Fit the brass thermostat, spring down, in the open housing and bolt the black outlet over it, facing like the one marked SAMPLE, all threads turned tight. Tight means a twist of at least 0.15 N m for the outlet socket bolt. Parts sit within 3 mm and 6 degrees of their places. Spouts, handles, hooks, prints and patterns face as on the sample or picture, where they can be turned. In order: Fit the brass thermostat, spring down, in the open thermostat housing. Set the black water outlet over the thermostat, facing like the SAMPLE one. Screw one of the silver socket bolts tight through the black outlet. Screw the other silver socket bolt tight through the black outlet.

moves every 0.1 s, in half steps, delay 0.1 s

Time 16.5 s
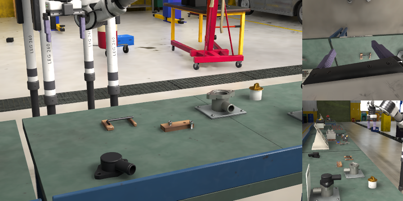C518 R428559599500600501584500554110e510509636

hold
B504497500
B515491500
B528482499
B539475499
B544472499
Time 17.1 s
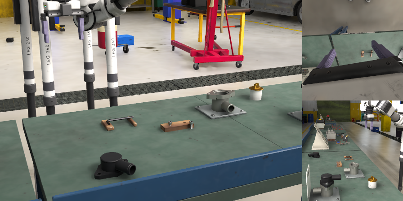C518 R427559590500600500584500554110e510509629

B544473499
B538476500
B527482500
B513491500
hold
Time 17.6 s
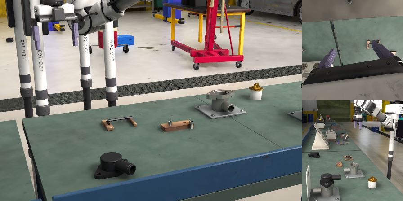C518 R427560566500600501584500554110e509509604

hold
hold
hold
hold
hold
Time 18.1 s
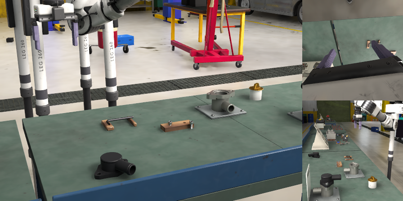C518 R427559567500600501584500554110e509509603

R512502505500496500460e511518502
R527506509499490499460e522526517
R553512516499482499460e535526548
R573516523500476500500e545526578
R589518529500472500460e548532600
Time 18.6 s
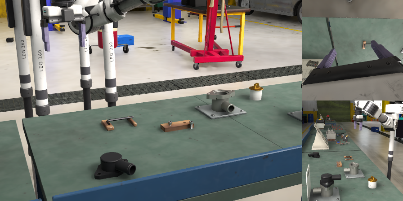C518 R435561569500600500578500562100e514513608

R598520532500472500460e543538611
R599522533500472500460e536540616
R599522533500470500466
R601522534501470499500e515534618
R602522533501472499500e500520619
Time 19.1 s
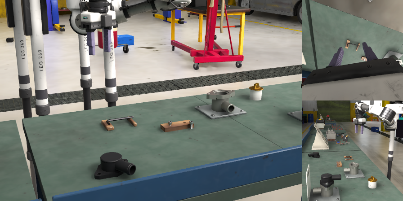C518 R462567577499600500559501581051e525524637

R601520532500472500500e490516612
R599520533500470500500e479500610
R599522533501470499500e474494598
R601520532500472497500e476508583
R601520532499472499500
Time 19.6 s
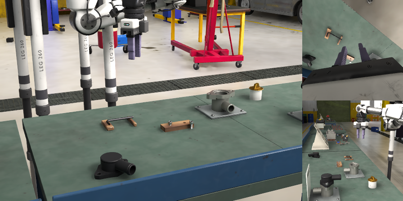C518 R487572585499600500537500593036e522527668

R601522532500470500500
R601522532501470499500
R601520532501472499500
R602520533500472500500
R602520533499470499500
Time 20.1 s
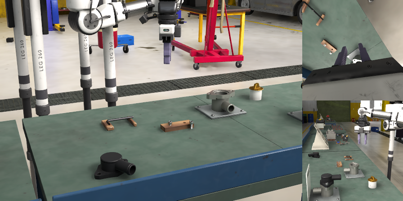C518 R515578594499600500511500599036e518534683

R602522530500470497500
R602522530501472499500
R601520532500472500500
R601520532500470500500
R602522530500470497500
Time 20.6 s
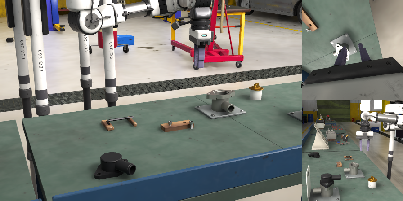C518 R546585604499600500481500598036e515538688

R602522530500472497500
R602520530500472500500
R602520530500472500500
R602522530500472497500
R603520529500470497500
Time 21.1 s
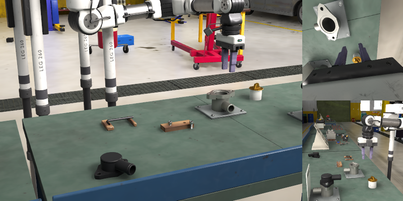C518 R573591613499600500455499589036e518540684

R602520527500470500500
R600522526500472500500
R592528524500472497500
R576532520500474497500
R547530510500482497500
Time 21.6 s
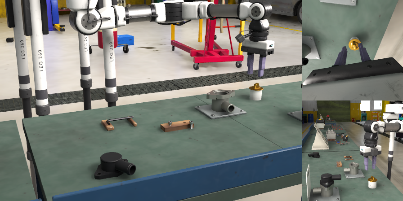C518 R599598621499600500432499574036e523543672

R521526500500490497500
R504516496
R500506497500498500500
hold
hold
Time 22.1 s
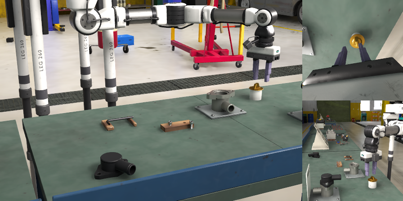C518 R603602622500600500427500569036e525545667

R494502503
R489508509500498500500
R485518514500496500500
R485524511500496500500
R490524508
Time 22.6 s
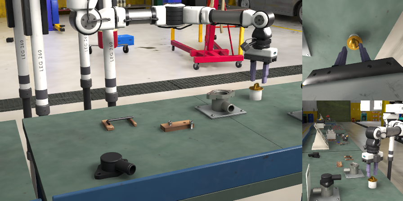C518 R601605624500600500426500567036e524546670

R496520502
hold
R500504500
R500500500500500500464
hold
hold
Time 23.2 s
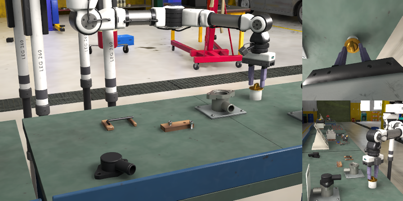C518 R600608625500600500426500567036e523548672

hold
hold
hold
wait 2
R500488500
R500472500
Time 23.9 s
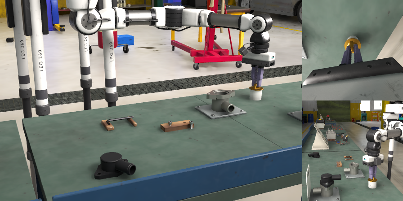C518 R600608624500600500426500567009e523548672

R500446500
R497428497
R481424480500504500500
R458434460500510500500
R440456441500516500500
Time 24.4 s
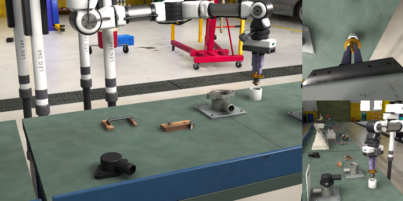C518 R599594623500600500426500568009e523541672

R431480430500522500500
R425492425500526500500
R425492425499526501500e504502493
R427490423499526501500e504506490
R428492424500526500500
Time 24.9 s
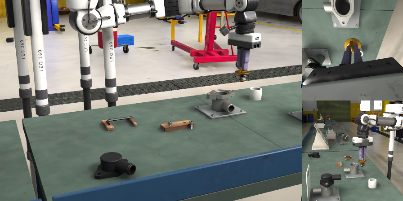C518 R580588605500600500441500581009e522538674

R433492431500526500500
R442496442499524501500
R463506461499518501500
R482514481500510500500
R493510493
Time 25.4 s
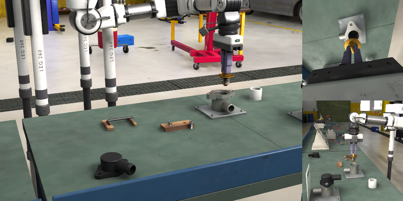C518 R564587588500600500461500592009e524538669

hold
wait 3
R501500501
hold
hold
hold
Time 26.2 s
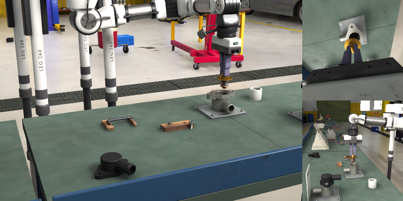C518 R563588587500600500462500593009e524539669

R493508505
R488520508
R488534508
R492544503
R496546502
R497538500
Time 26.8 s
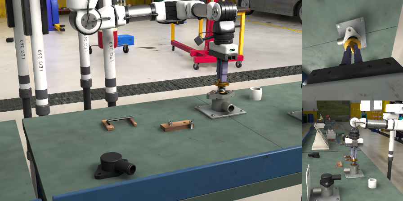C518 R561595589500600500462500592009e524542671

R500526500
R500516500
R500508500
hold
hold
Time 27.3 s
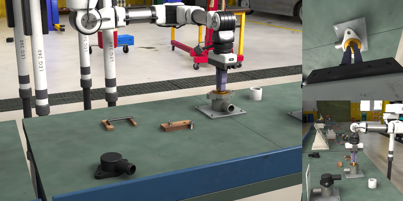C518 R561602589500600500462500592009e524545671

R500504500500500500513
hold
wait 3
R500500500
R500492500
R500482500
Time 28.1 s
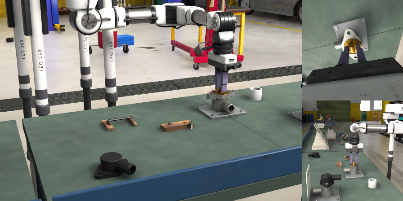C518 R561602589500600500462500592022e524546671

R494466495
R486450485500502500500
R473456465500504500500
R453482439500506500500
R438504422501508501500
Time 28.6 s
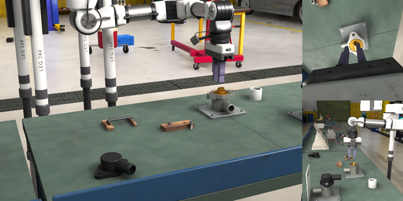C518 R558593585500600500463500593022e524541669

R435510417501510501500
R436508418500512500540
R435508417497512500540
R435508417499512501540
R435510417500512500540e506510427
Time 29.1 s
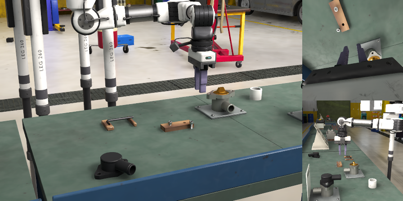C518 R538595561500600500474500596033e527540653

R436510418500512500537
R435508420500514500500
R436508418500514500500
R435508417499512501500
R435508417499512501500
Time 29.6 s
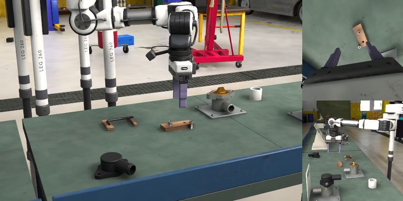C518 R521597539500600501485499599077e527542631

R436508418499512499500
R436508418499512499500
R436508418500512500500
R435508417500512500500
R435508417499514501500
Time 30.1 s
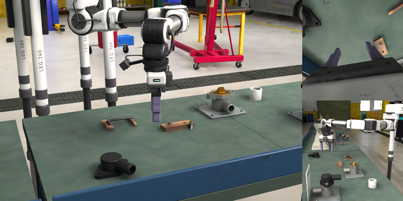C518 R505599519500600500496500600077e521542608

R436508418499514501500
R436508418499512499500
R435508417499512499500
R435508417500512500500
R439512424500512500500
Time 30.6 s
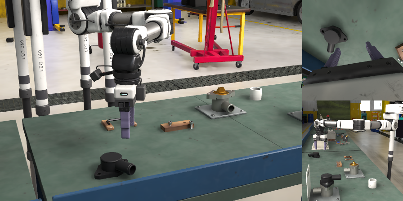C518 R485602494500600500509500600077e507543584

R447520433499512499500
R462526452497510500500
R482528475
R495520493500502500500
R501508499500502500500
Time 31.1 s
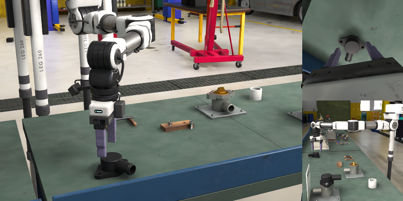C518 R474608482500600500517500599077e492547570

R500502500
hold
hold
R510506495500498500500
R517516491
R514528491500496500500
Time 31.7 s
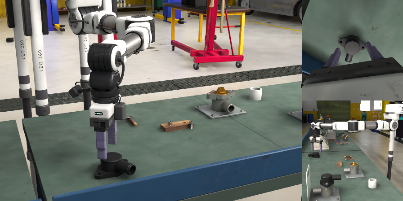C518 R475608481500600500517500599077e491547570

R507532495
R504530498
R500524500
R500514500
hold
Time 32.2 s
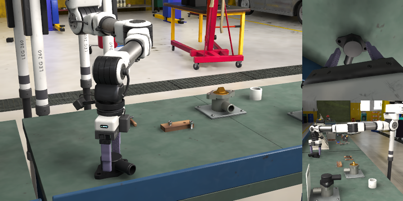C518 R477616480500600500515500599077e490551569

hold
R500498500500498500460
R500500500500498500460
R500500500500500500460
hold
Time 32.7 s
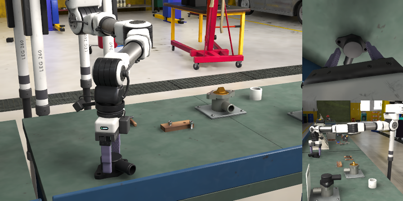C518 R477616480500600500514500599077e490551569

hold
R500500500500500500460
R500500500500500500490
R500500500500500500490
R500500500500500500490
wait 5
R500486500
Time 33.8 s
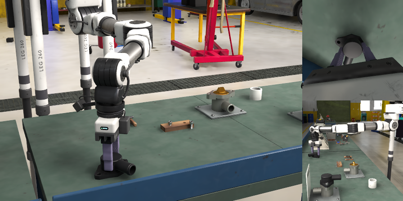C518 R477616480500600500515500599053e490551569

R501470501
R503446506500494500500
R509426514500484500500
R524420533500470500500
R541430553500456500500e555468550
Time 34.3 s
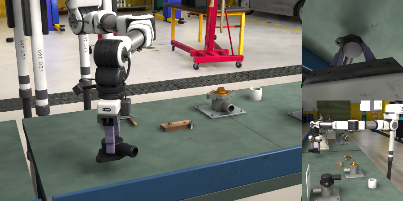C518 R479603482500600500506500600053e492546571

R553452572500448500500e569482567
R561474582501446501500
R564488585501444501500
R565494586501442501500
R565496586501444501500
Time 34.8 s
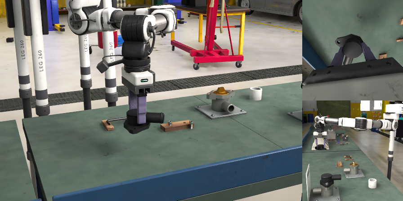C518 R494594502500600500458500591053e510541589

R565494586500444500500
R564494585500444500500
R562494586501444501500
R564496587501444501500
R565494586500444500500
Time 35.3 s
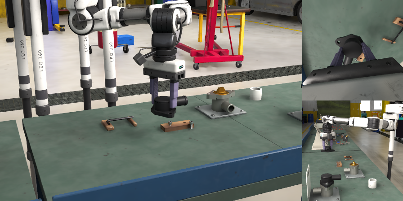C518 R512593525500600500418500557053e523539613

R565494586500444500500
R564494585501444501500
R564494585501444501500
R564494585501444501500e504502579
R565494586500444500500
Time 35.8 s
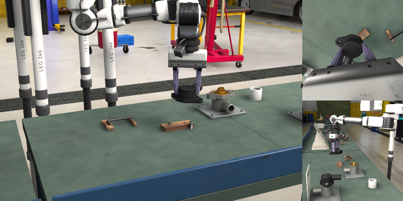C518 R528591546500600500401500512053e527537637

R564496585500444500500
R564494585500444500500
R564494585501444501500
R565494586501444501500
R565494583501444499500
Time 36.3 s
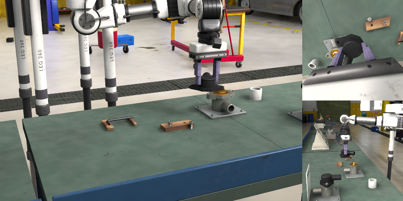C518 R548590572499600500411499455053e526537658

R559494578501446499500
R552498568500452500500
R535508545500466500500
R518514522500478500500
R506512508
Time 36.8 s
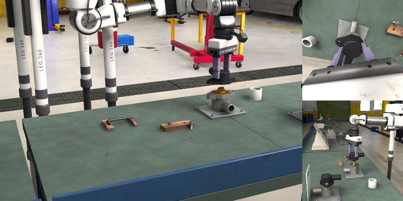C518 R561590588500600500437500423053e523536670

hold
hold
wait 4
R500500497
hold
hold
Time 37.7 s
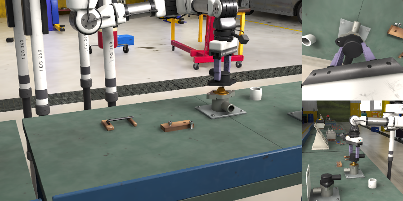C518 R561591589500600500439500421053e523536671

hold
R497508500500498500500
R496520499
R497530500500498500500
R499532499500498500500
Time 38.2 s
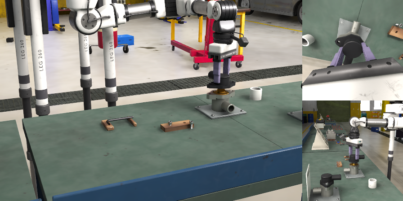C518 R561594589500600500439500420053e523537671

R500526500
R500518500
hold
hold
hold
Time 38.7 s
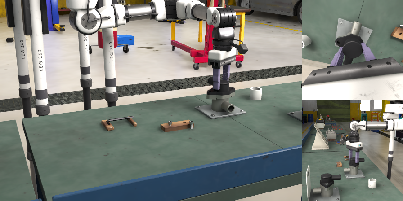C518 R561599589500600500440500420053e523540671

hold
R500502500500500500515
hold
hold
hold
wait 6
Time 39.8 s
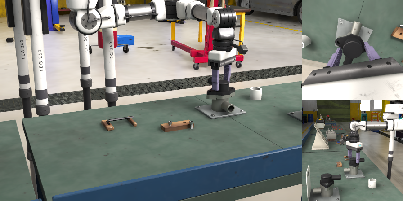C518 R561599589500600500440500420068e523540671

R500492500
R500480500
R494464492500498500500
R485450481
R470458459500492500462
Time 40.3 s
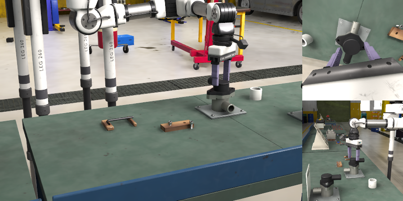C518 R560595588500600500441500420068e523538671

R453480433500482500500
R442498415500474500500
R440502411499468501500e515498433
R439504412499464501500e513506431
R438508414499464501500e511502429
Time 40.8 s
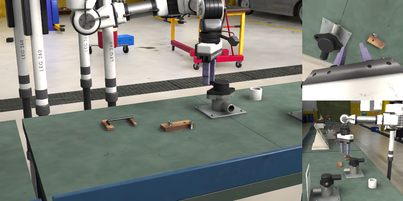C518 R548590570500600500456500410041e526534658

R442524418500464500500e508504429
R450548428500464500500
R463568445499464501500
R477578466499466501500
R489570485500472500500
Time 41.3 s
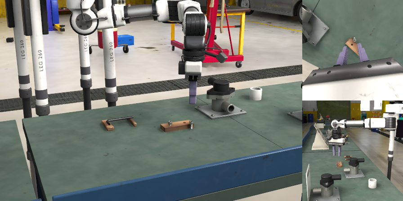C518 R533602549500600500492500400030e528537640

R497550494500480500500
R500526500500488500500
R500510500
R500502500
hold
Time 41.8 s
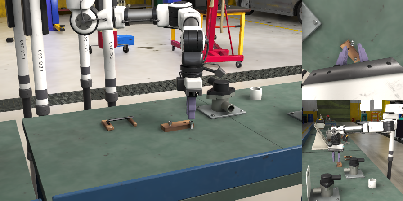C518 R532611548500600500505500400030e528543638

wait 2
R501510501
R503522500
R503528500
R501524499
R500514500
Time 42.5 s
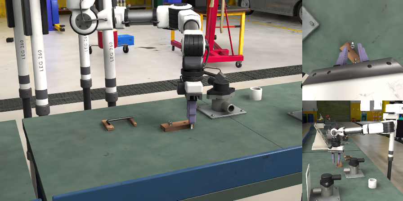C518 R532615548500600500505501400030e528545638

hold
hold
R500500500499500501470
hold
hold
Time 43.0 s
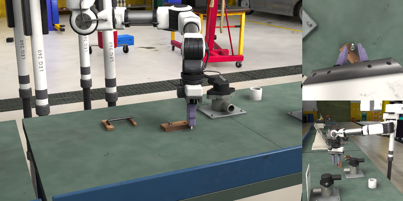C518 R532617548500600500505500400030e528546638

hold
hold
hold
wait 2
R500488500
R500472500
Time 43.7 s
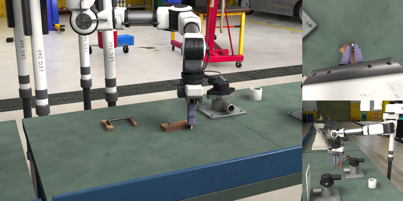C518 R532617548499600500505500400011e528546638

R502448504501498499500
R503428508501492499500
R509418519500484500500
R517416535500476500500
R525426553500470500500
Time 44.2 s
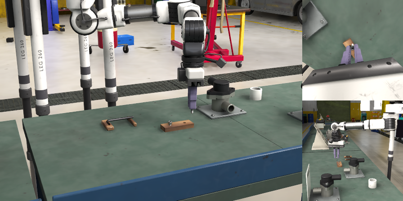C518 R533604549500600500509500400011e528538640

R533442568500466500500
R539462579501464501500e489484571
R540474584501464501500
R541484586500466500500
R541490586500466500500
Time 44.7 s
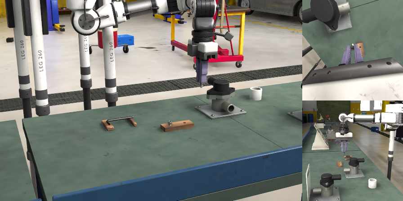C518 R542588569500600500542500409011e525530657

R533512571501468501500
R524534548501470501500
R513538525500478500500
R505528510500486500500
R501514501
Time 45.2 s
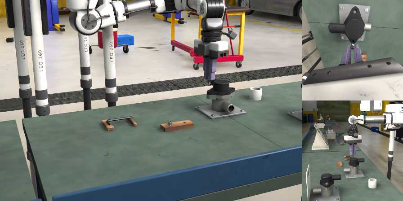C518 R550592585500600500565500424011e522531671

hold
hold
hold
R501506496
R503512494
R501518496
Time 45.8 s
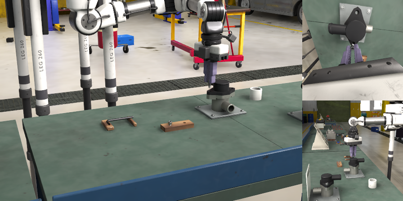C518 R551594585500600500567500426011e523532670

R501518499
R501518499
R501516499
R500514500
R499512501
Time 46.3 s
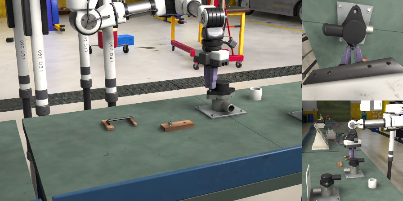C518 R551598584500600500567500426011e523534669

hold
R500508500500498500500
hold
hold
R500502500
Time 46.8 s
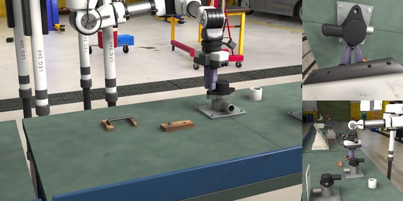C518 R551599584500600500568500426011e523535670

R500494500
R500482500
R499472501
R499474501
R501482501
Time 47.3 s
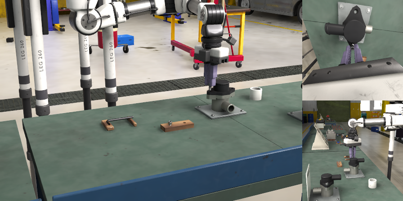C518 R551595584500600500568500426011e523533670

R503490500
R500496500
hold
hold
R500510500
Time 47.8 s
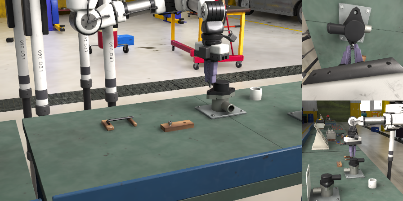C518 R551593584500600500568500426011e523532670

R500518500
R500520500
R500518500
R499516501
R500514503
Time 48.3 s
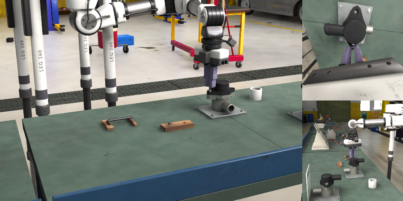C518 R551598584500600500568500426011e523533670

R501512501
R500512500
hold
hold
R501502499500540500500e501514501
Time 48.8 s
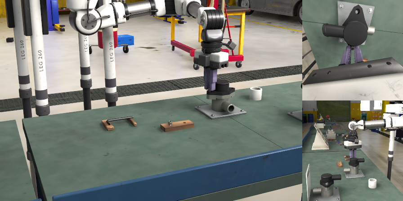C518 R551600585500600500568500426011e523535670

R501502499500572500510
R501502499499554499506
R501502499499520499500
hold
hold
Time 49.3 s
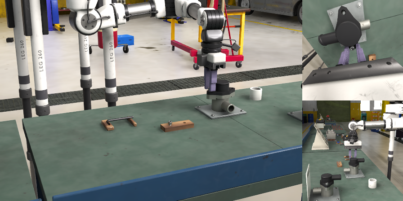C518 R551600584500600500538500408021e523537670

R501500496
R504500493
R510500495
R513500501
R506500508
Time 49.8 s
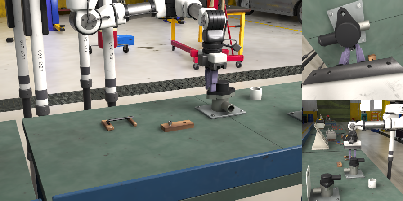C518 R552600584500600501538501408019e524537669

R494500516
R479500508
R473500494
R482500484
R500500479
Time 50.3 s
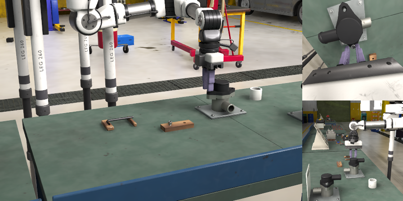C518 R549600585501600499538499408018e523537672

R521500489
R531502504
R519502515
R498500520
R479500511
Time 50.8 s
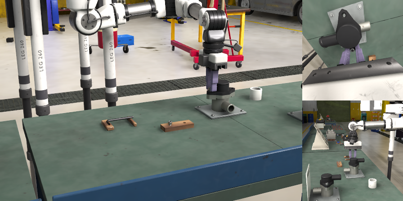C518 R552601585500600500538500408017e523537670

R471500496
R482500484
R502500477
R521500489
R530502506
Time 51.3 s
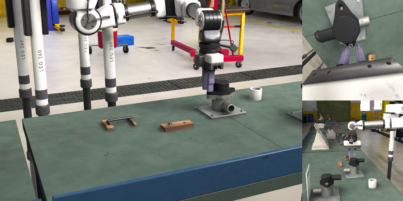C518 R549600583500600500538501408020e524536669

R521502516
R498500520
R479500511
R471500496
R482500484
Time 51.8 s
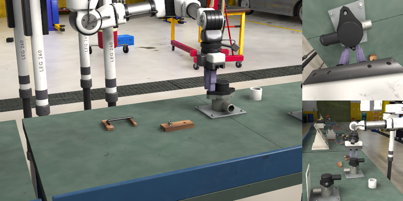C518 R550601585501600499538499408019e523536672

R500500479
R521500489
R531502504
R521502516
R498500520
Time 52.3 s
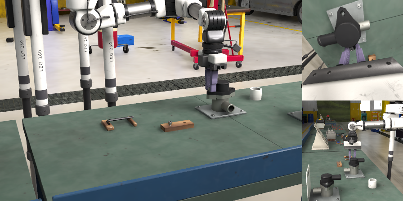C518 R552601584500600501539501408018e524536669

R479500511
R471500496
R481500483
R500500479e510508474
R521500489
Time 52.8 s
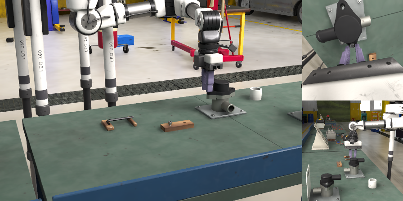C518 R549601584501600499538499408017e523536671

R531502504
R521502516
R498502520
R479500511
R471498496
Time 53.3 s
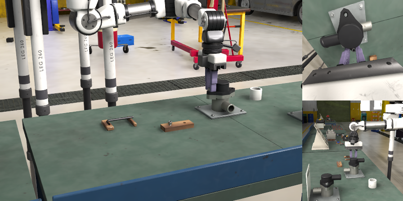C518 R552601586500600500538500408018e523537671

R482500484
R502502480
R521502489
R531502504
R519502515
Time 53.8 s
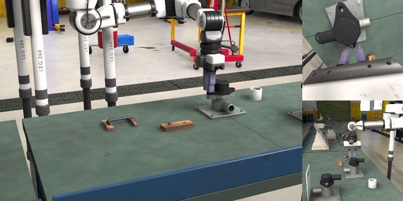C518 R551601584500600501539501408019e524537669

R498500520
R479500511
R470500497
R476500500
R489500503
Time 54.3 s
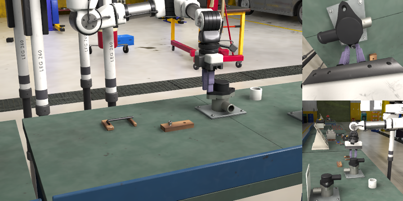C518 R549601585501600499538499408019e523537672

hold
hold
hold
R499500507
R500500506
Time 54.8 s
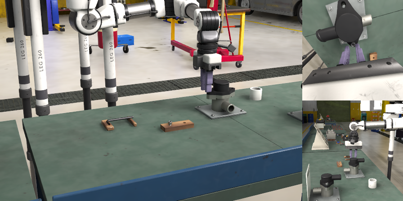C518 R548601584500600499538499407018e523537672

R507500493
R513500482
R524500489
R530500506
R519500515
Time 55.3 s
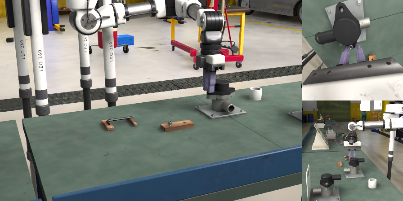C518 R551601584499600501538501408019e524537669

R498500520
R479500511
R471500496
R481500483
R500500479
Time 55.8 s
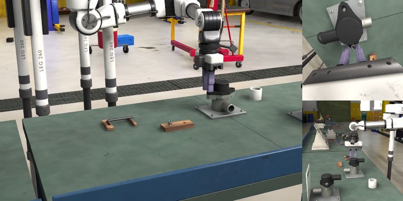C518 R549601584501600499538499408018e523536672

R521500489
R531500504
R522500514
R498500520
R479500511
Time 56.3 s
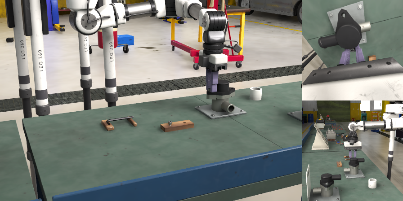C518 R552601585500600500538500408017e523536670

R471500496e499504504
R482500484e505506488
R502500480
R522500488
R531500504
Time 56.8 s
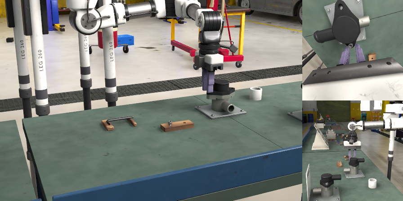C518 R549601583500600500538500408019e524537670

R519500515
R498500520
R479500511
R471500496
R482500484
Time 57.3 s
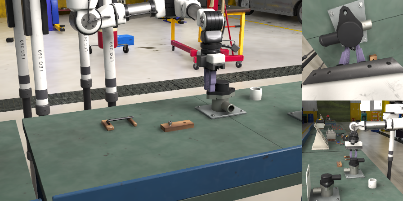C518 R550601585501600499538499408019e523537672

R500500479
R521500489
R531500504
R519500515
R498500520
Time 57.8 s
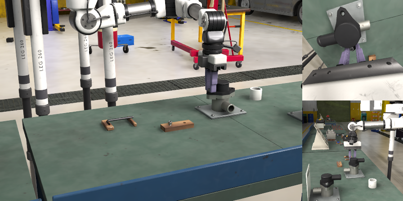C518 R552601584500600501539501408018e524537669

R479500511
R471500496
R482500484
R500500479
R521500489
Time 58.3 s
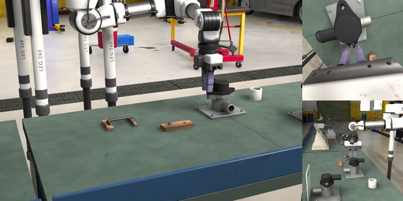C518 R549601583501600499538499408017e523536671

R531500504
R519500515
R498500520
R479500511
R473500494
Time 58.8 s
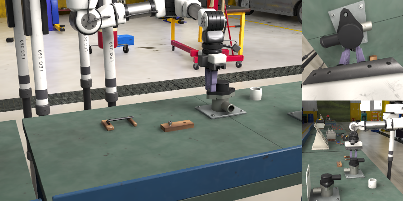C518 R552601586500600499538499408019e523536671

R482500484
R502500480
R521500489
R530500503
R525500517e496508513
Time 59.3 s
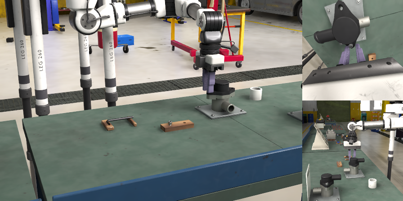C518 R549601583499600501538501408019e524536669

R501500520
R479500511
R470500497
R474500498
hold
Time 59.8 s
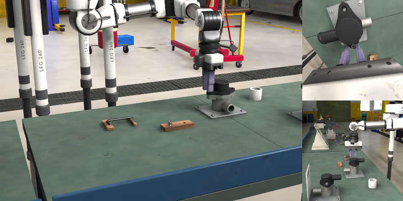C518 R549601585501600499538499408019e523537672

hold
hold
R501502493
R509502481
R522500488501500501500
R530500506
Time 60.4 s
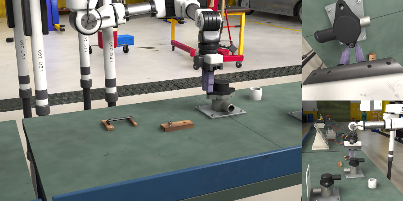C518 R549601583501600499538499408017e524537670

R525500517
R501500520
R479500511
R471500496
R482500484
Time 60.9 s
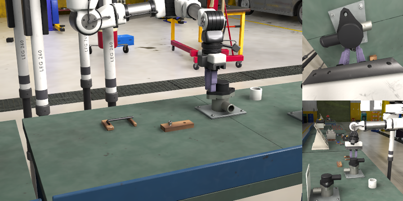C518 R552601586500600500538499408019e523537672

R502500480
R521500489
R531500504
R522500514
R498500520
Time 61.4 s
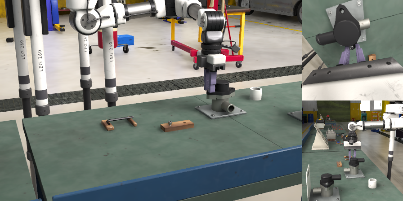C518 R551601584499600501538501408019e524537669

R481500512
R471500496
R482500484
R500500479
R521500489
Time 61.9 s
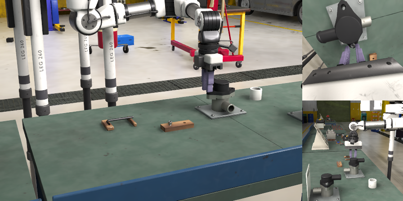C518 R549601584500600500538499408017e523536671

R531502504
R522500514
R501500520
R479500511
R471500496
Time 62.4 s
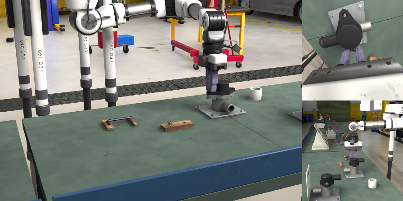C518 R552601586500600500538500408018e523536671

R482500484e505506488
R502500480
R521500489
R531500504
R523500516
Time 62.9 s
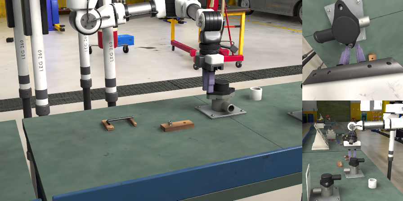C518 R549601583499600501538501408019e524537669

R501500520
R479500511
R470500494
R482500484
R500500479
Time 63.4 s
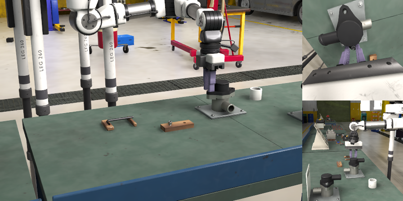C518 R549601585501600499538499408018e523537672

R521500489
R530502506
R523502516
R501500520
R479500511
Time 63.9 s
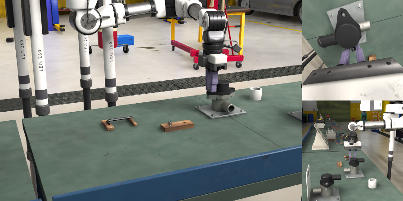C518 R552601584499600501538501408018e523537670

R470500497
R474500498
hold
hold
hold
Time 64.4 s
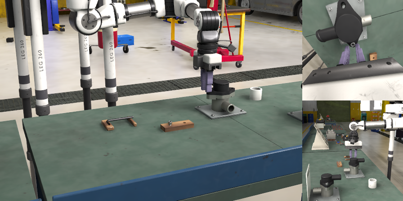C518 R548601584501600499538499407019e523536672

R510500504501484501500
R521500500501464501500
R520502502501432501500
R508502500501414501500
R500500500501440501500e501498496
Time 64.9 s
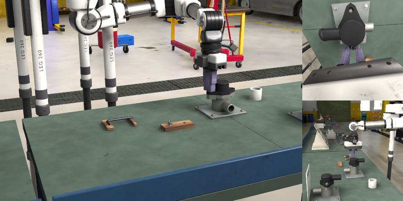C518 R551601585500600499561499421017e523536671

R499500499500478500500
R500500500500496500500
R500500500500500500482
hold
hold
hold
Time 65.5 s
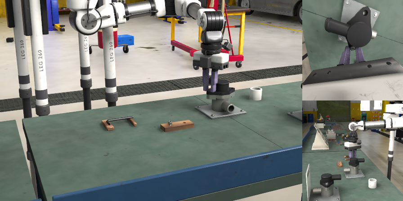C518 R551601584500600500580500440017e523535670

hold
hold
R500500500500508500500
R500500500500544500500
R500500500501582499500
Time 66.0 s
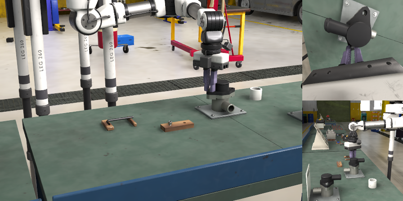C518 R551601584500600500579500439011e523536670

R500500500501600499500
R500498500500604500500
R501498499500606500500
R501500499499598499500
R501500499499562499500
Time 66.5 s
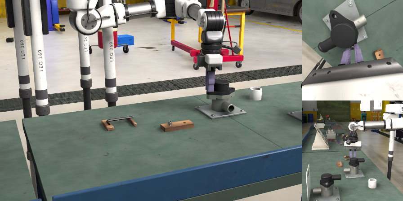C518 R551601585500600501503501400012e523537670

hold
hold
hold
R500500497500500500510
R500500497500500500507
hold
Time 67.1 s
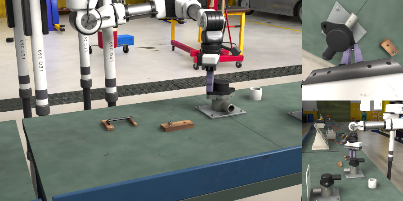C518 R551601585500600501476501403011e523538670

hold
R500492500
R500480500
R496462496e497486503
R487442488500498500500e498478496
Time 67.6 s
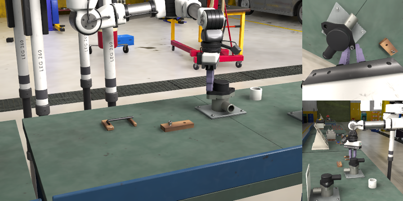C518 R551599584500600500476500403018e523537670

R467448468500494500512
R445474442500488500500
R428496424500482500500
R424502420500476500500
R424504420499474501500
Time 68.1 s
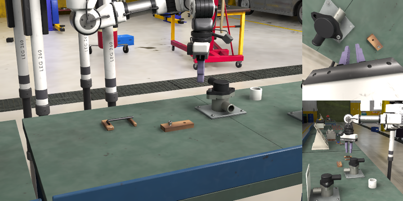C518 R540590573500600500485500401020e525532662

R425508422499474501500
R428524427500474500500
R436548434500474500500
R452568449499476501500
R472580469499476501500e507546466
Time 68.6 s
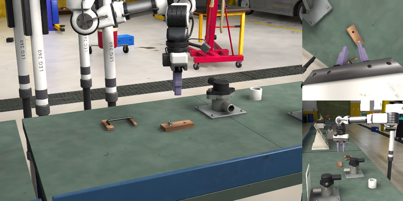C518 R522594555501600500507500400030e527531643

R485572487499480501500
R496550496499486501500
R499526499
R500510500500498500500
hold
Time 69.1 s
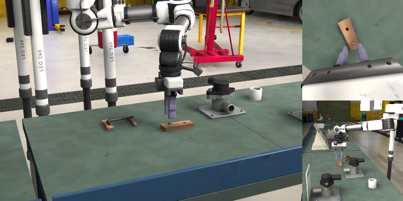C518 R516611549500600500524500403030e528540637

hold
hold
hold
R501510499
R501520496
R500526497
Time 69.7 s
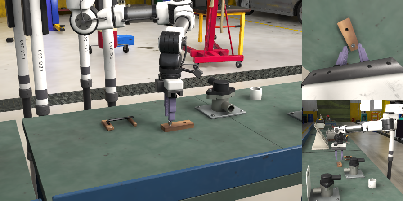C518 R516613548500600500525500403030e528540637

R499524499
hold
R501504499
R503500500500500500469
hold
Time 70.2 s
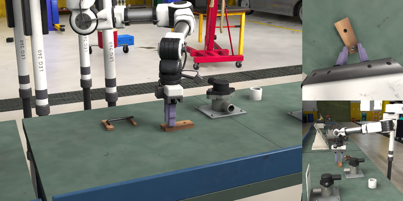C518 R516617548500600500525500403030e528542636

hold
hold
hold
hold
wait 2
R500488500
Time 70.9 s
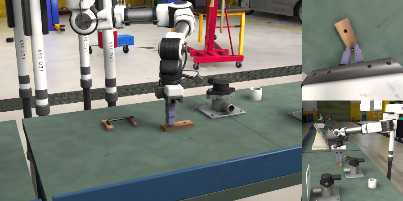C518 R516617548500600500524500403012e528542636

R500470500
R503442503500498500500
R507420507500496500500
R518408516500490500500
R531408528500486500500
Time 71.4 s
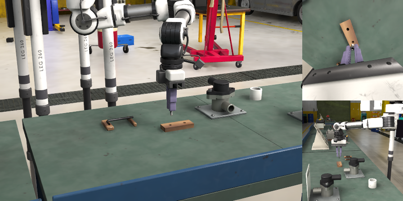C518 R517603549500600500527500404012e527536638

R550420543500484500500
R565438553500484500500
R577462561503482500500
R583480567503482500500
R584492571500482500500e493506556
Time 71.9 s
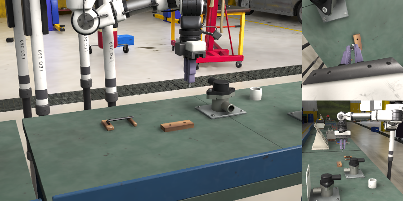C518 R531586560500600500540500408012e525527651

R584496571500482500500
R584500568500482500500
R584500568501484499500
R584500571501484499500
R583504569500482500500
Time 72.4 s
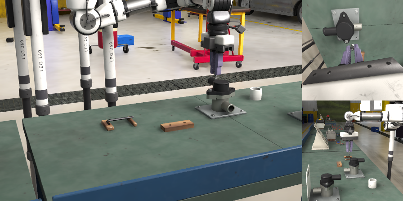C518 R557585581500600500556500417012e524528664

R571522559500482500500
R555538544501484499500
R531540522500488497500
R512532508
R501518501500498500500
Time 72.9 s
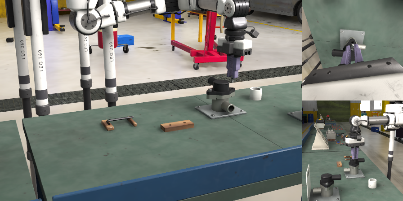C518 R571591593500600500566500425012e523532669

hold
hold
hold
R500506500
R500514500
R499518499
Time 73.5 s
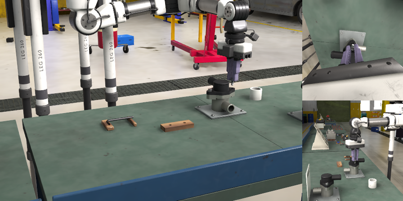C518 R571594593500600500567500426012e523533669

R499518499
R500516500
R501516501
R501514501
R500512500
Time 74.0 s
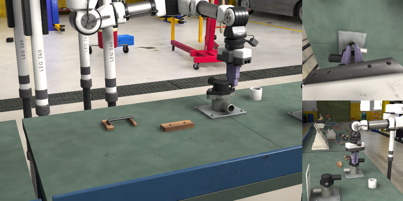C518 R571599593500600500567500426012e523535669

hold
hold
hold
R500502500500538500500
R500502500500570500510
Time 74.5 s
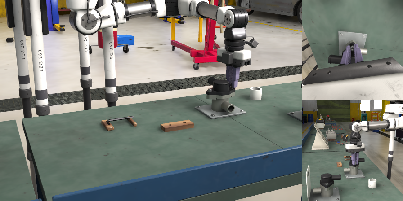C518 R571600593500600500565500424012e523536669

R500502500500554500505
hold
hold
hold
R497500506
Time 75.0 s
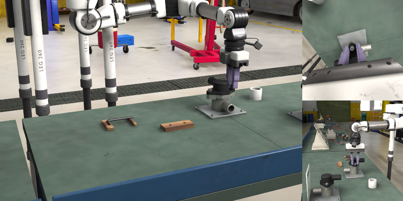C518 R571600593500600500538500407018e524536669

R495500509
R490500505
R487500496500500500500e499504504
R494500489e504510493
R508500483e507506480
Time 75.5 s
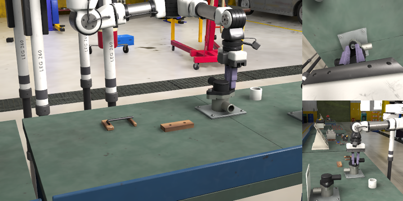C518 R569600593500600500538500408017e523537671

R522500490
R530500503
R519500512
R498500517
R481500509
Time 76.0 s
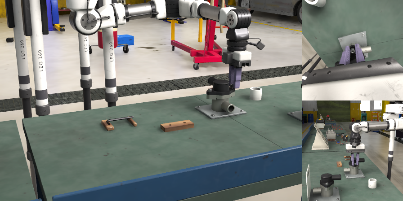C518 R573600594499600501538501408017e524538669

R473498494
R482500484
R500500479
R519500488
R530500503
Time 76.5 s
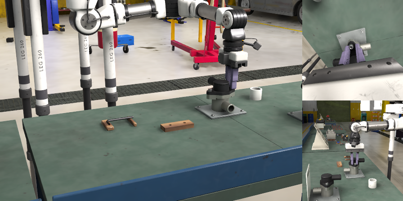C518 R570600592500600501538501408019e524537669

R520500513
R500502518
R481502509
R471498496
R482500484
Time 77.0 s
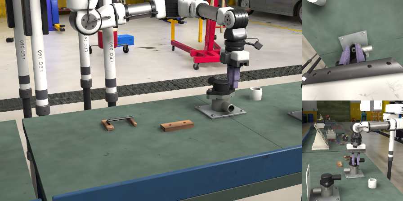C518 R572601594500600500538500408018e523537671

R502500477
R521500486
R530500503
R519500512
R500502518
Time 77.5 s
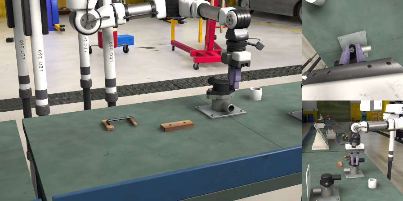C518 R572601593499600501538501408018e524537668

R482502511
R471500496
R481500483
R502500477
R522500488
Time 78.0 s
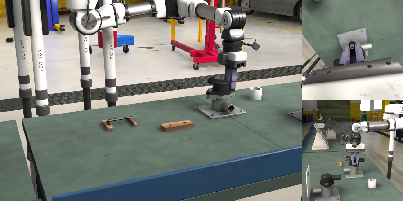C518 R570601593500600500538500408017e523537670

R530500503
R519500512
R501502520
R482502511
R471500496
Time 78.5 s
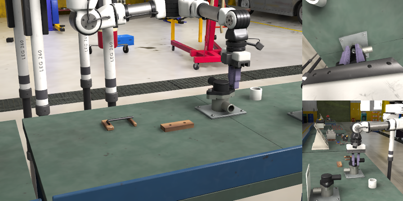C518 R573601595500600500538500408018e523537670

R481500483
R502500477
R522500488
R530500503
R519500512
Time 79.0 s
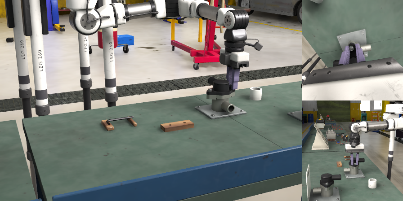C518 R572601593499600501538501408019e524537668

R500500518
R479500511
R471500496
R482502484
R503502479
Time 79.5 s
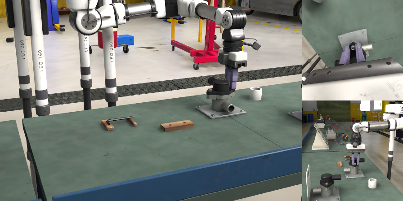C518 R570601593500600500538500408017e523537671

R522500488
R531500498
R525500499
hold
hold
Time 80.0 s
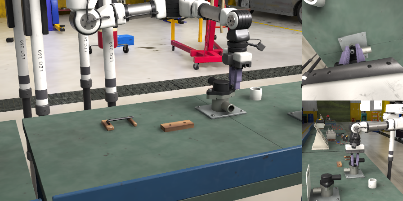C518 R573601593499600501538502408019e524537668

hold
hold
R493496493497484497500e498502509
R481492497497464497500e494500519
R483492495497434500500
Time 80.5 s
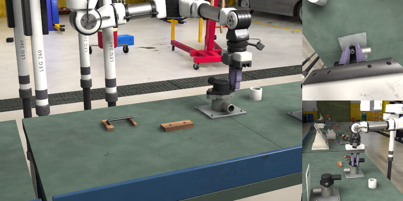C518 R573601593500600501545501411017e524537668

R491494498497414500500
R499500501500440500500
R501500501500478500500
R500500500
R500500500500500500483
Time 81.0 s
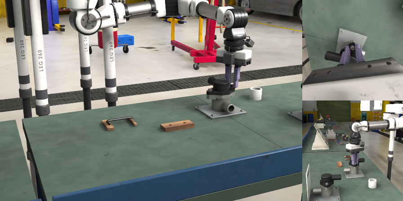C518 R571600593500600500580500440017e523536670

hold
hold
hold
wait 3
R500502500
R500504500500508500500
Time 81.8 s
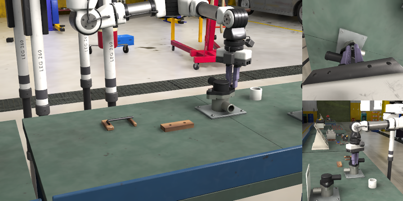C518 R571600593500600500580500440012e523536670

R500504500500544500500
R500504500500582500500
R500504500500600500500
R500504500500598500500
R501504499499564499500
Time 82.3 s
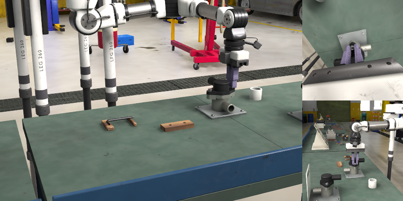C518 R571600593500600500533500406012e524537670

hold
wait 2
R501504499500500500510
R501504499500500500505
hold
hold
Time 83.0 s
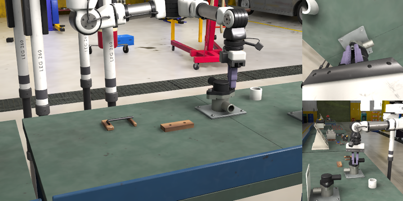C518 R571600593500600500515500401014e524537670

hold
hold
R500500500500486500500
R500500500500460500500
R499500504500456500500
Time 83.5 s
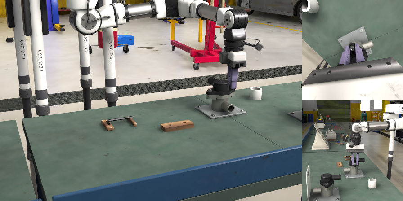C518 R571601593500600500519500402017e524538670

R495498512500476500500
R491500510
R486500504
R488500495
R501500484
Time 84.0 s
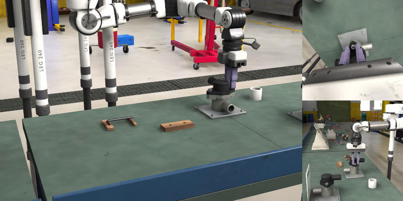C518 R570601594500600499538499408019e523537672

R515500484
R527502497
R525502509
R508502518
R488500516
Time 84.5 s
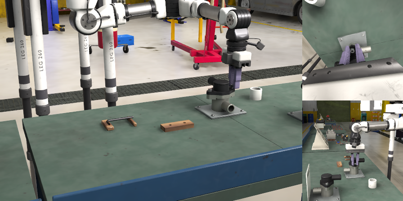C518 R573601593499600500538501408017e524537669

R472498504
R474500490
R493502481
R512502484
R527502497
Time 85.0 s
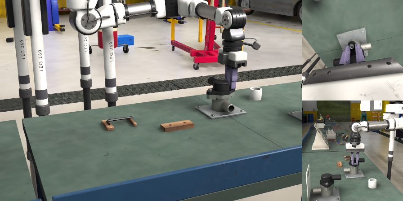C518 R570601592500600500538500408018e523537670

R525500509
R508500518
R488500516
R473500503e494504519
R475500491
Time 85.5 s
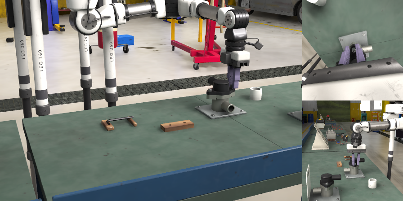C518 R572601594500600499538499408019e523537671

R492502482
R512500484
R527500494
R528500501
R518500498
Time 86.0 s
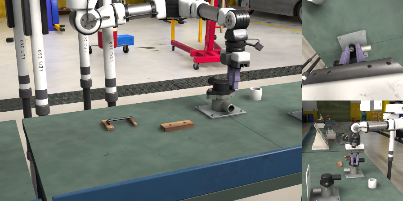C518 R572601593499600501538501408019e524538668

hold
hold
R497500506
R491500516
R479502511
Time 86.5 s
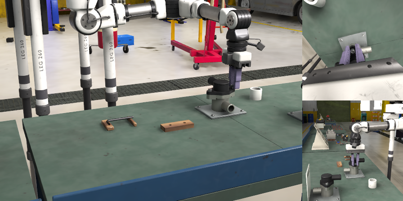C518 R573601594499600500538501407017e524538669

R471500496
R481500485
R500500479
R522500488
R530502503
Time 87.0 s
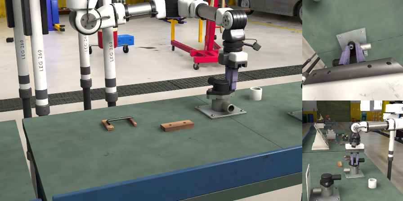C518 R570601592499600500538501408019e524537669

R519500515
R498500520
R479500511
R471500496
R481500485
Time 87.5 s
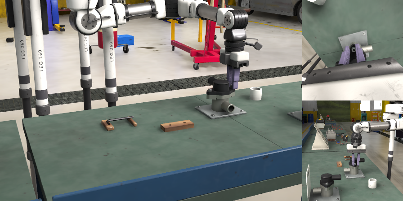C518 R571601594500600499538499408018e523537671

R502500480
R522500488
R529502504
R518500513
R498500520
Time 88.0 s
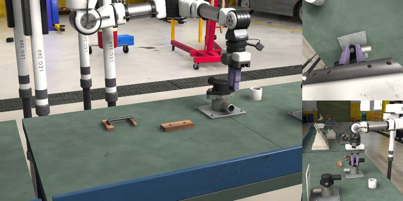C518 R573601593499600500538501408018e524538668

R479500511
R471500496
R481500485
R502500480
R522500488
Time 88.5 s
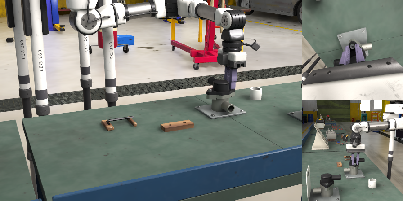C518 R570601592500600500538500408017e523537671

R529502504
R518500513
R498500520
R479500511
R471500496
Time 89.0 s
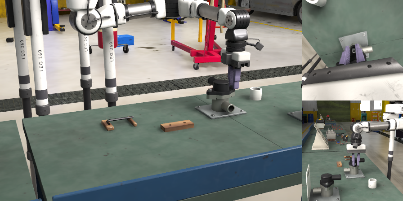C518 R573601595500600500538500408017e523537670

R481500485
R502500480
R522500488
R529502504
R518500513
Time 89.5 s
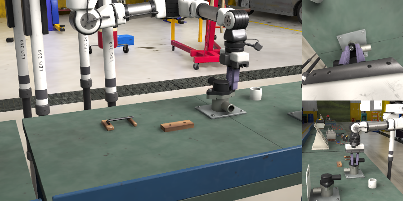C518 R571601592499600501538501408019e524537669

R498500520e494506522
R479500511
R471500496
R481500485
R502500480
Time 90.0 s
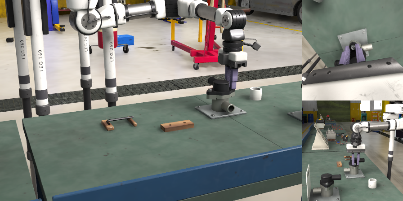C518 R570601593500600500538499408018e523538671

R522500488
R530500503
R518500513
R498500520
R479500511
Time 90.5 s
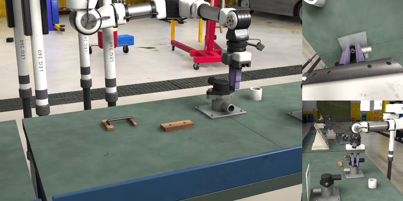C518 R573601594499600500538500408017e524538669

R471500496
R482500484
R502500480
R521500489
R529500504
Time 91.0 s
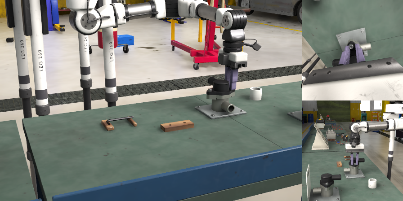C518 R570601592499600500538501408019e524537669

R519500515
R500500518
R479500511
R471500496
R482500484
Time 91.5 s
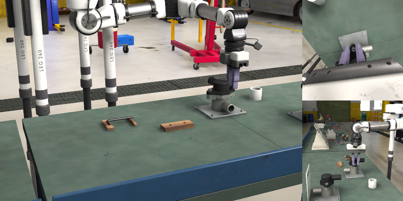C518 R571601594500600499538499408019e523537671

R502500480
R521500489
R530502503
R518500513
R498500520
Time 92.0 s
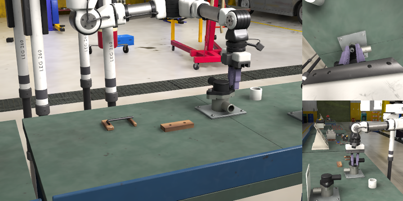C518 R573601593499600501538501408018e524538668

R479500511
R471500496
R482500484
R502500480
R521500489
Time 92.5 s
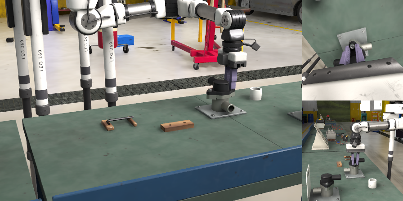C518 R570601592500600500538500408017e523537671

R531502501
R526500502
R512500495
hold
hold
R497500506
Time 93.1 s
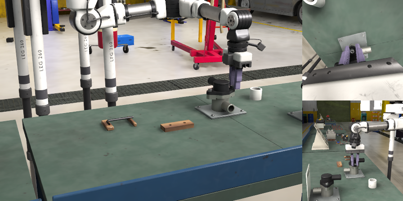C518 R574601593499600501538501408019e524537668

R490500518
R478500512
R470500497
R481500483
R502500477
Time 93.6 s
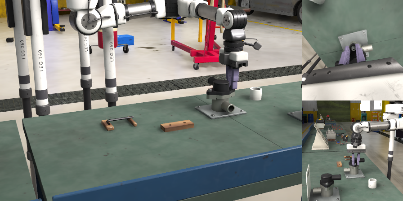C518 R570601594501600499538499408019e523537671

R522500488
R530502503
R519500515
R497500521
R479500514e491508527
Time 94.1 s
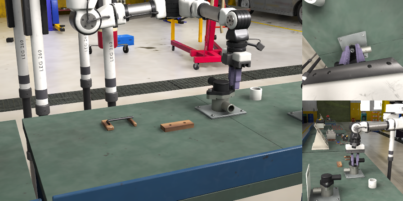C518 R573601594499600500538501408017e524537669

R470500497e496508513
R482500484e502500491
R503500479
R521500486
R530500503
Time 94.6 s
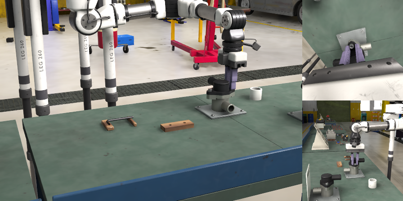C518 R570601592500600500538500408018e524538669

R519500515
R501500523
R479500514
R470500497
R482500484
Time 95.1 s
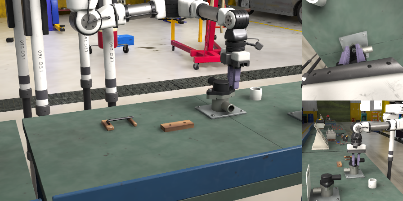C518 R572601594500600499538499408019e523538671

R503500479
R521500486
R530502503
R519500515
R500500521
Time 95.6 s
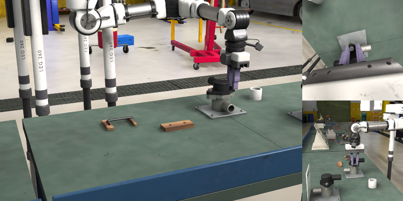C518 R572601593499600501538501408019e524538668

R478500512
R470500497
R482500484
R503500479
R522500488
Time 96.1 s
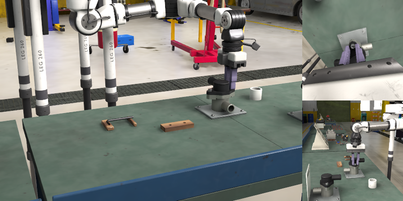C518 R570601593500600500538500408017e523537671

R530502503
R519500515
R497500521
R478500512
R470500497
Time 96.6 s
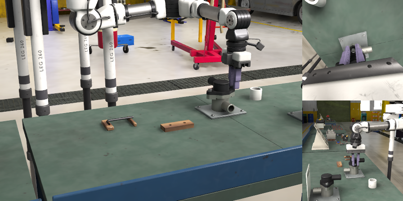C518 R573601595500600500538500408018e523537670

R482500484
R504500477
R522500488
R530502503
R519500515
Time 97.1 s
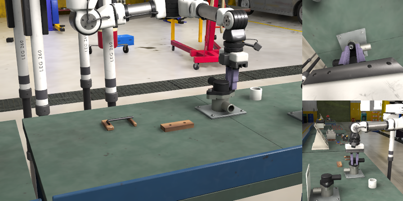C518 R571601592499600501538501408019e524537668

R497500521
R478500512
R470500497
R482500484
R503500479
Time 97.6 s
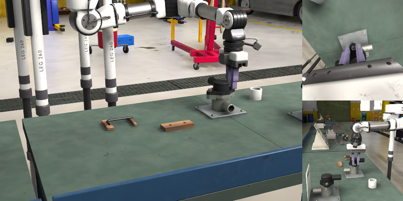C518 R571601594500600499538499408019e523537671

R522500488
R530502503
R518500513
R497500521
R479500514
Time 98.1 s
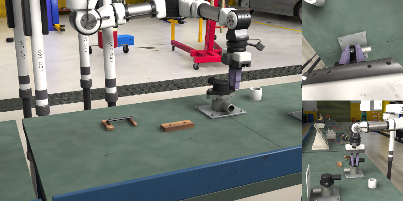C518 R573601593499600501538501408018e524537669

R470500497e496504513
R481500485
R502500477
R522500485
R530502500
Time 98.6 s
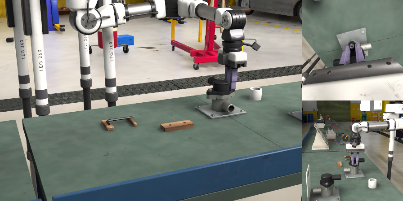C518 R570601592500600500538500408018e524538669

R525500499
hold
hold
hold
R499500507
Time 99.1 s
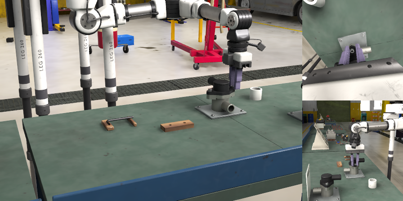C518 R573601593499600501538502408019e524538668

R490500518
R478500512
R470500497
R482500484
R502500477
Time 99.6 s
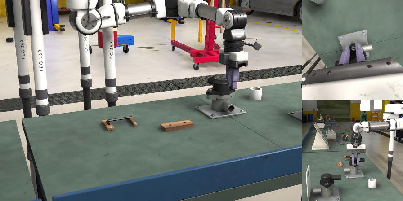C518 R571601594501600499538499408019e523537671

R521500486
R530500503
R519500515
R498500523
R478500512
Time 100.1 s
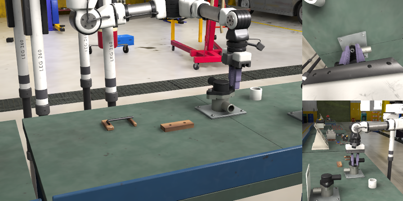C518 R573601594499600500538501408017e524538669

R470500497
R482500484
R503500479
R522500488
R533502500
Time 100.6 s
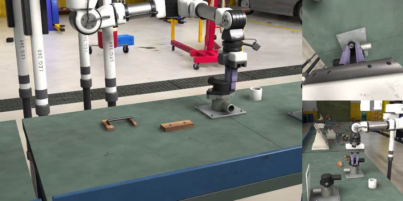C518 R570601592500600500538500408018e524537669

R527500500
hold
hold
hold
R493500493497484497500
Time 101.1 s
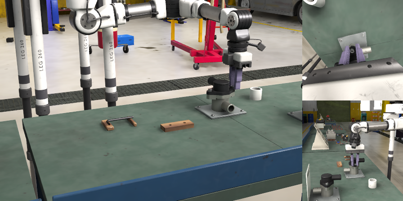C518 R574601593499600501538502408019e524538668

R483500498497464497500
R483500498499434499500
R493500499500416500500
R500500500500440500500
hold
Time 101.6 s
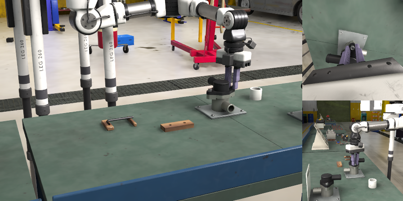C518 R571601593500600501574500432017e524536669

hold
R500500500500500500483
hold
hold
hold
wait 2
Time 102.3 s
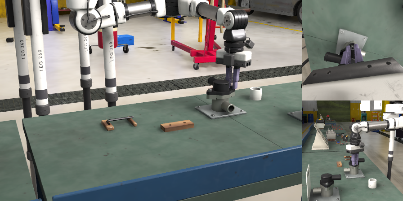C518 R571601593500600500580500440012e523535669

R499500501500506500500e500510503
R499500501499542499500
R500500500500582500500
R500500500500600500500
R500500500500600500500
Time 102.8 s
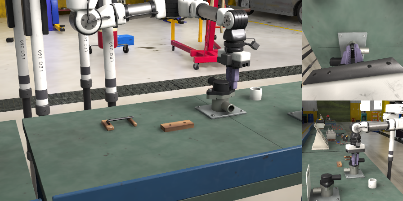C518 R571601593500600500550500414011e524537670

R500500500499586499500
R500500500499568499500
R501500499500552500500
R501500499500538500500
R500500497500526500500
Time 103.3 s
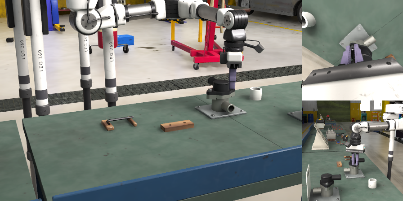C518 R571601593500600500490500400012e524539670

R499500499499516499500
R499500499499508499500
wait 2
R500500497500500500510
R500500497500500500506
hold
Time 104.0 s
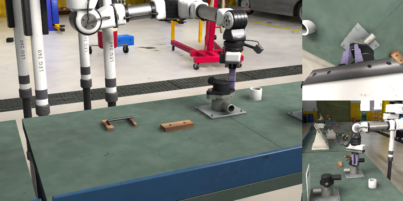C518 R571601593500600500476500403012e524539670

hold
R499500499
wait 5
R500500503
hold
hold
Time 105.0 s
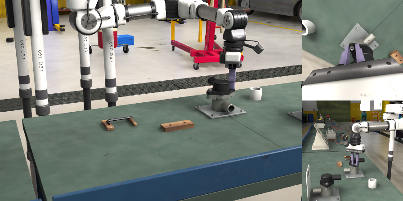C518 R571601593500600500477500403018e524539670

hold
R500490500
R500476500
R500454500
R497438503
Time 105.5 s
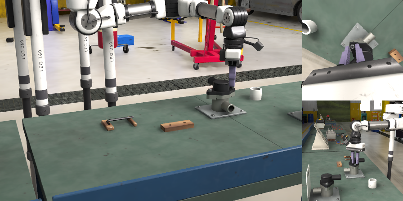C518 R571598593500600500477500403018e523537670

R492426512
R486422522501500501540
R480430531501500501540
R479442535500500500540
R483460528500500500540
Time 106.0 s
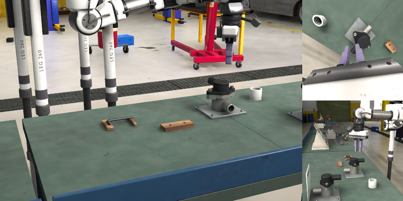C518 R568580598500600500477500403018e520528674

R488476516500500500540
R495490506500500500540
R499496501500500500540
R500500500501500501540
R500500500500500500540
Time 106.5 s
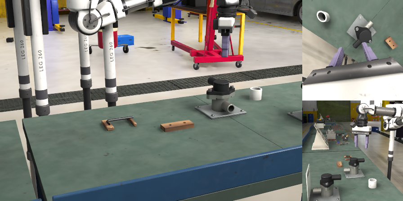C518 R566574602500600500477500403058e518524678

R500502500500500500540
R500500500500500500540
R500500500500500500540
R500500500500500500528
hold
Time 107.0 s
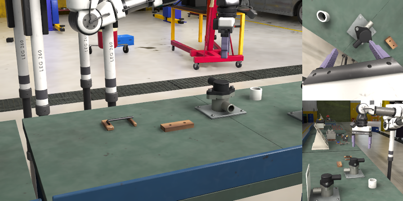C518 R566574602500600500477500403098e518524678

hold
hold
hold
hold
hold
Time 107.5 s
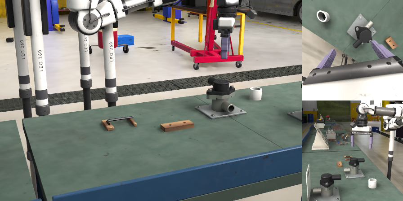C518 R566574602500600500477500403110e518524678

hold
hold
hold
hold
hold
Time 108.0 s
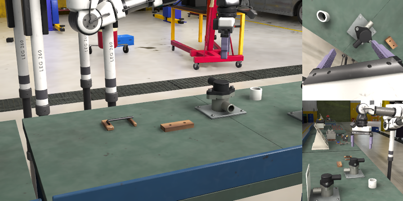C518 R566574602500600500477500403110e518524678

done
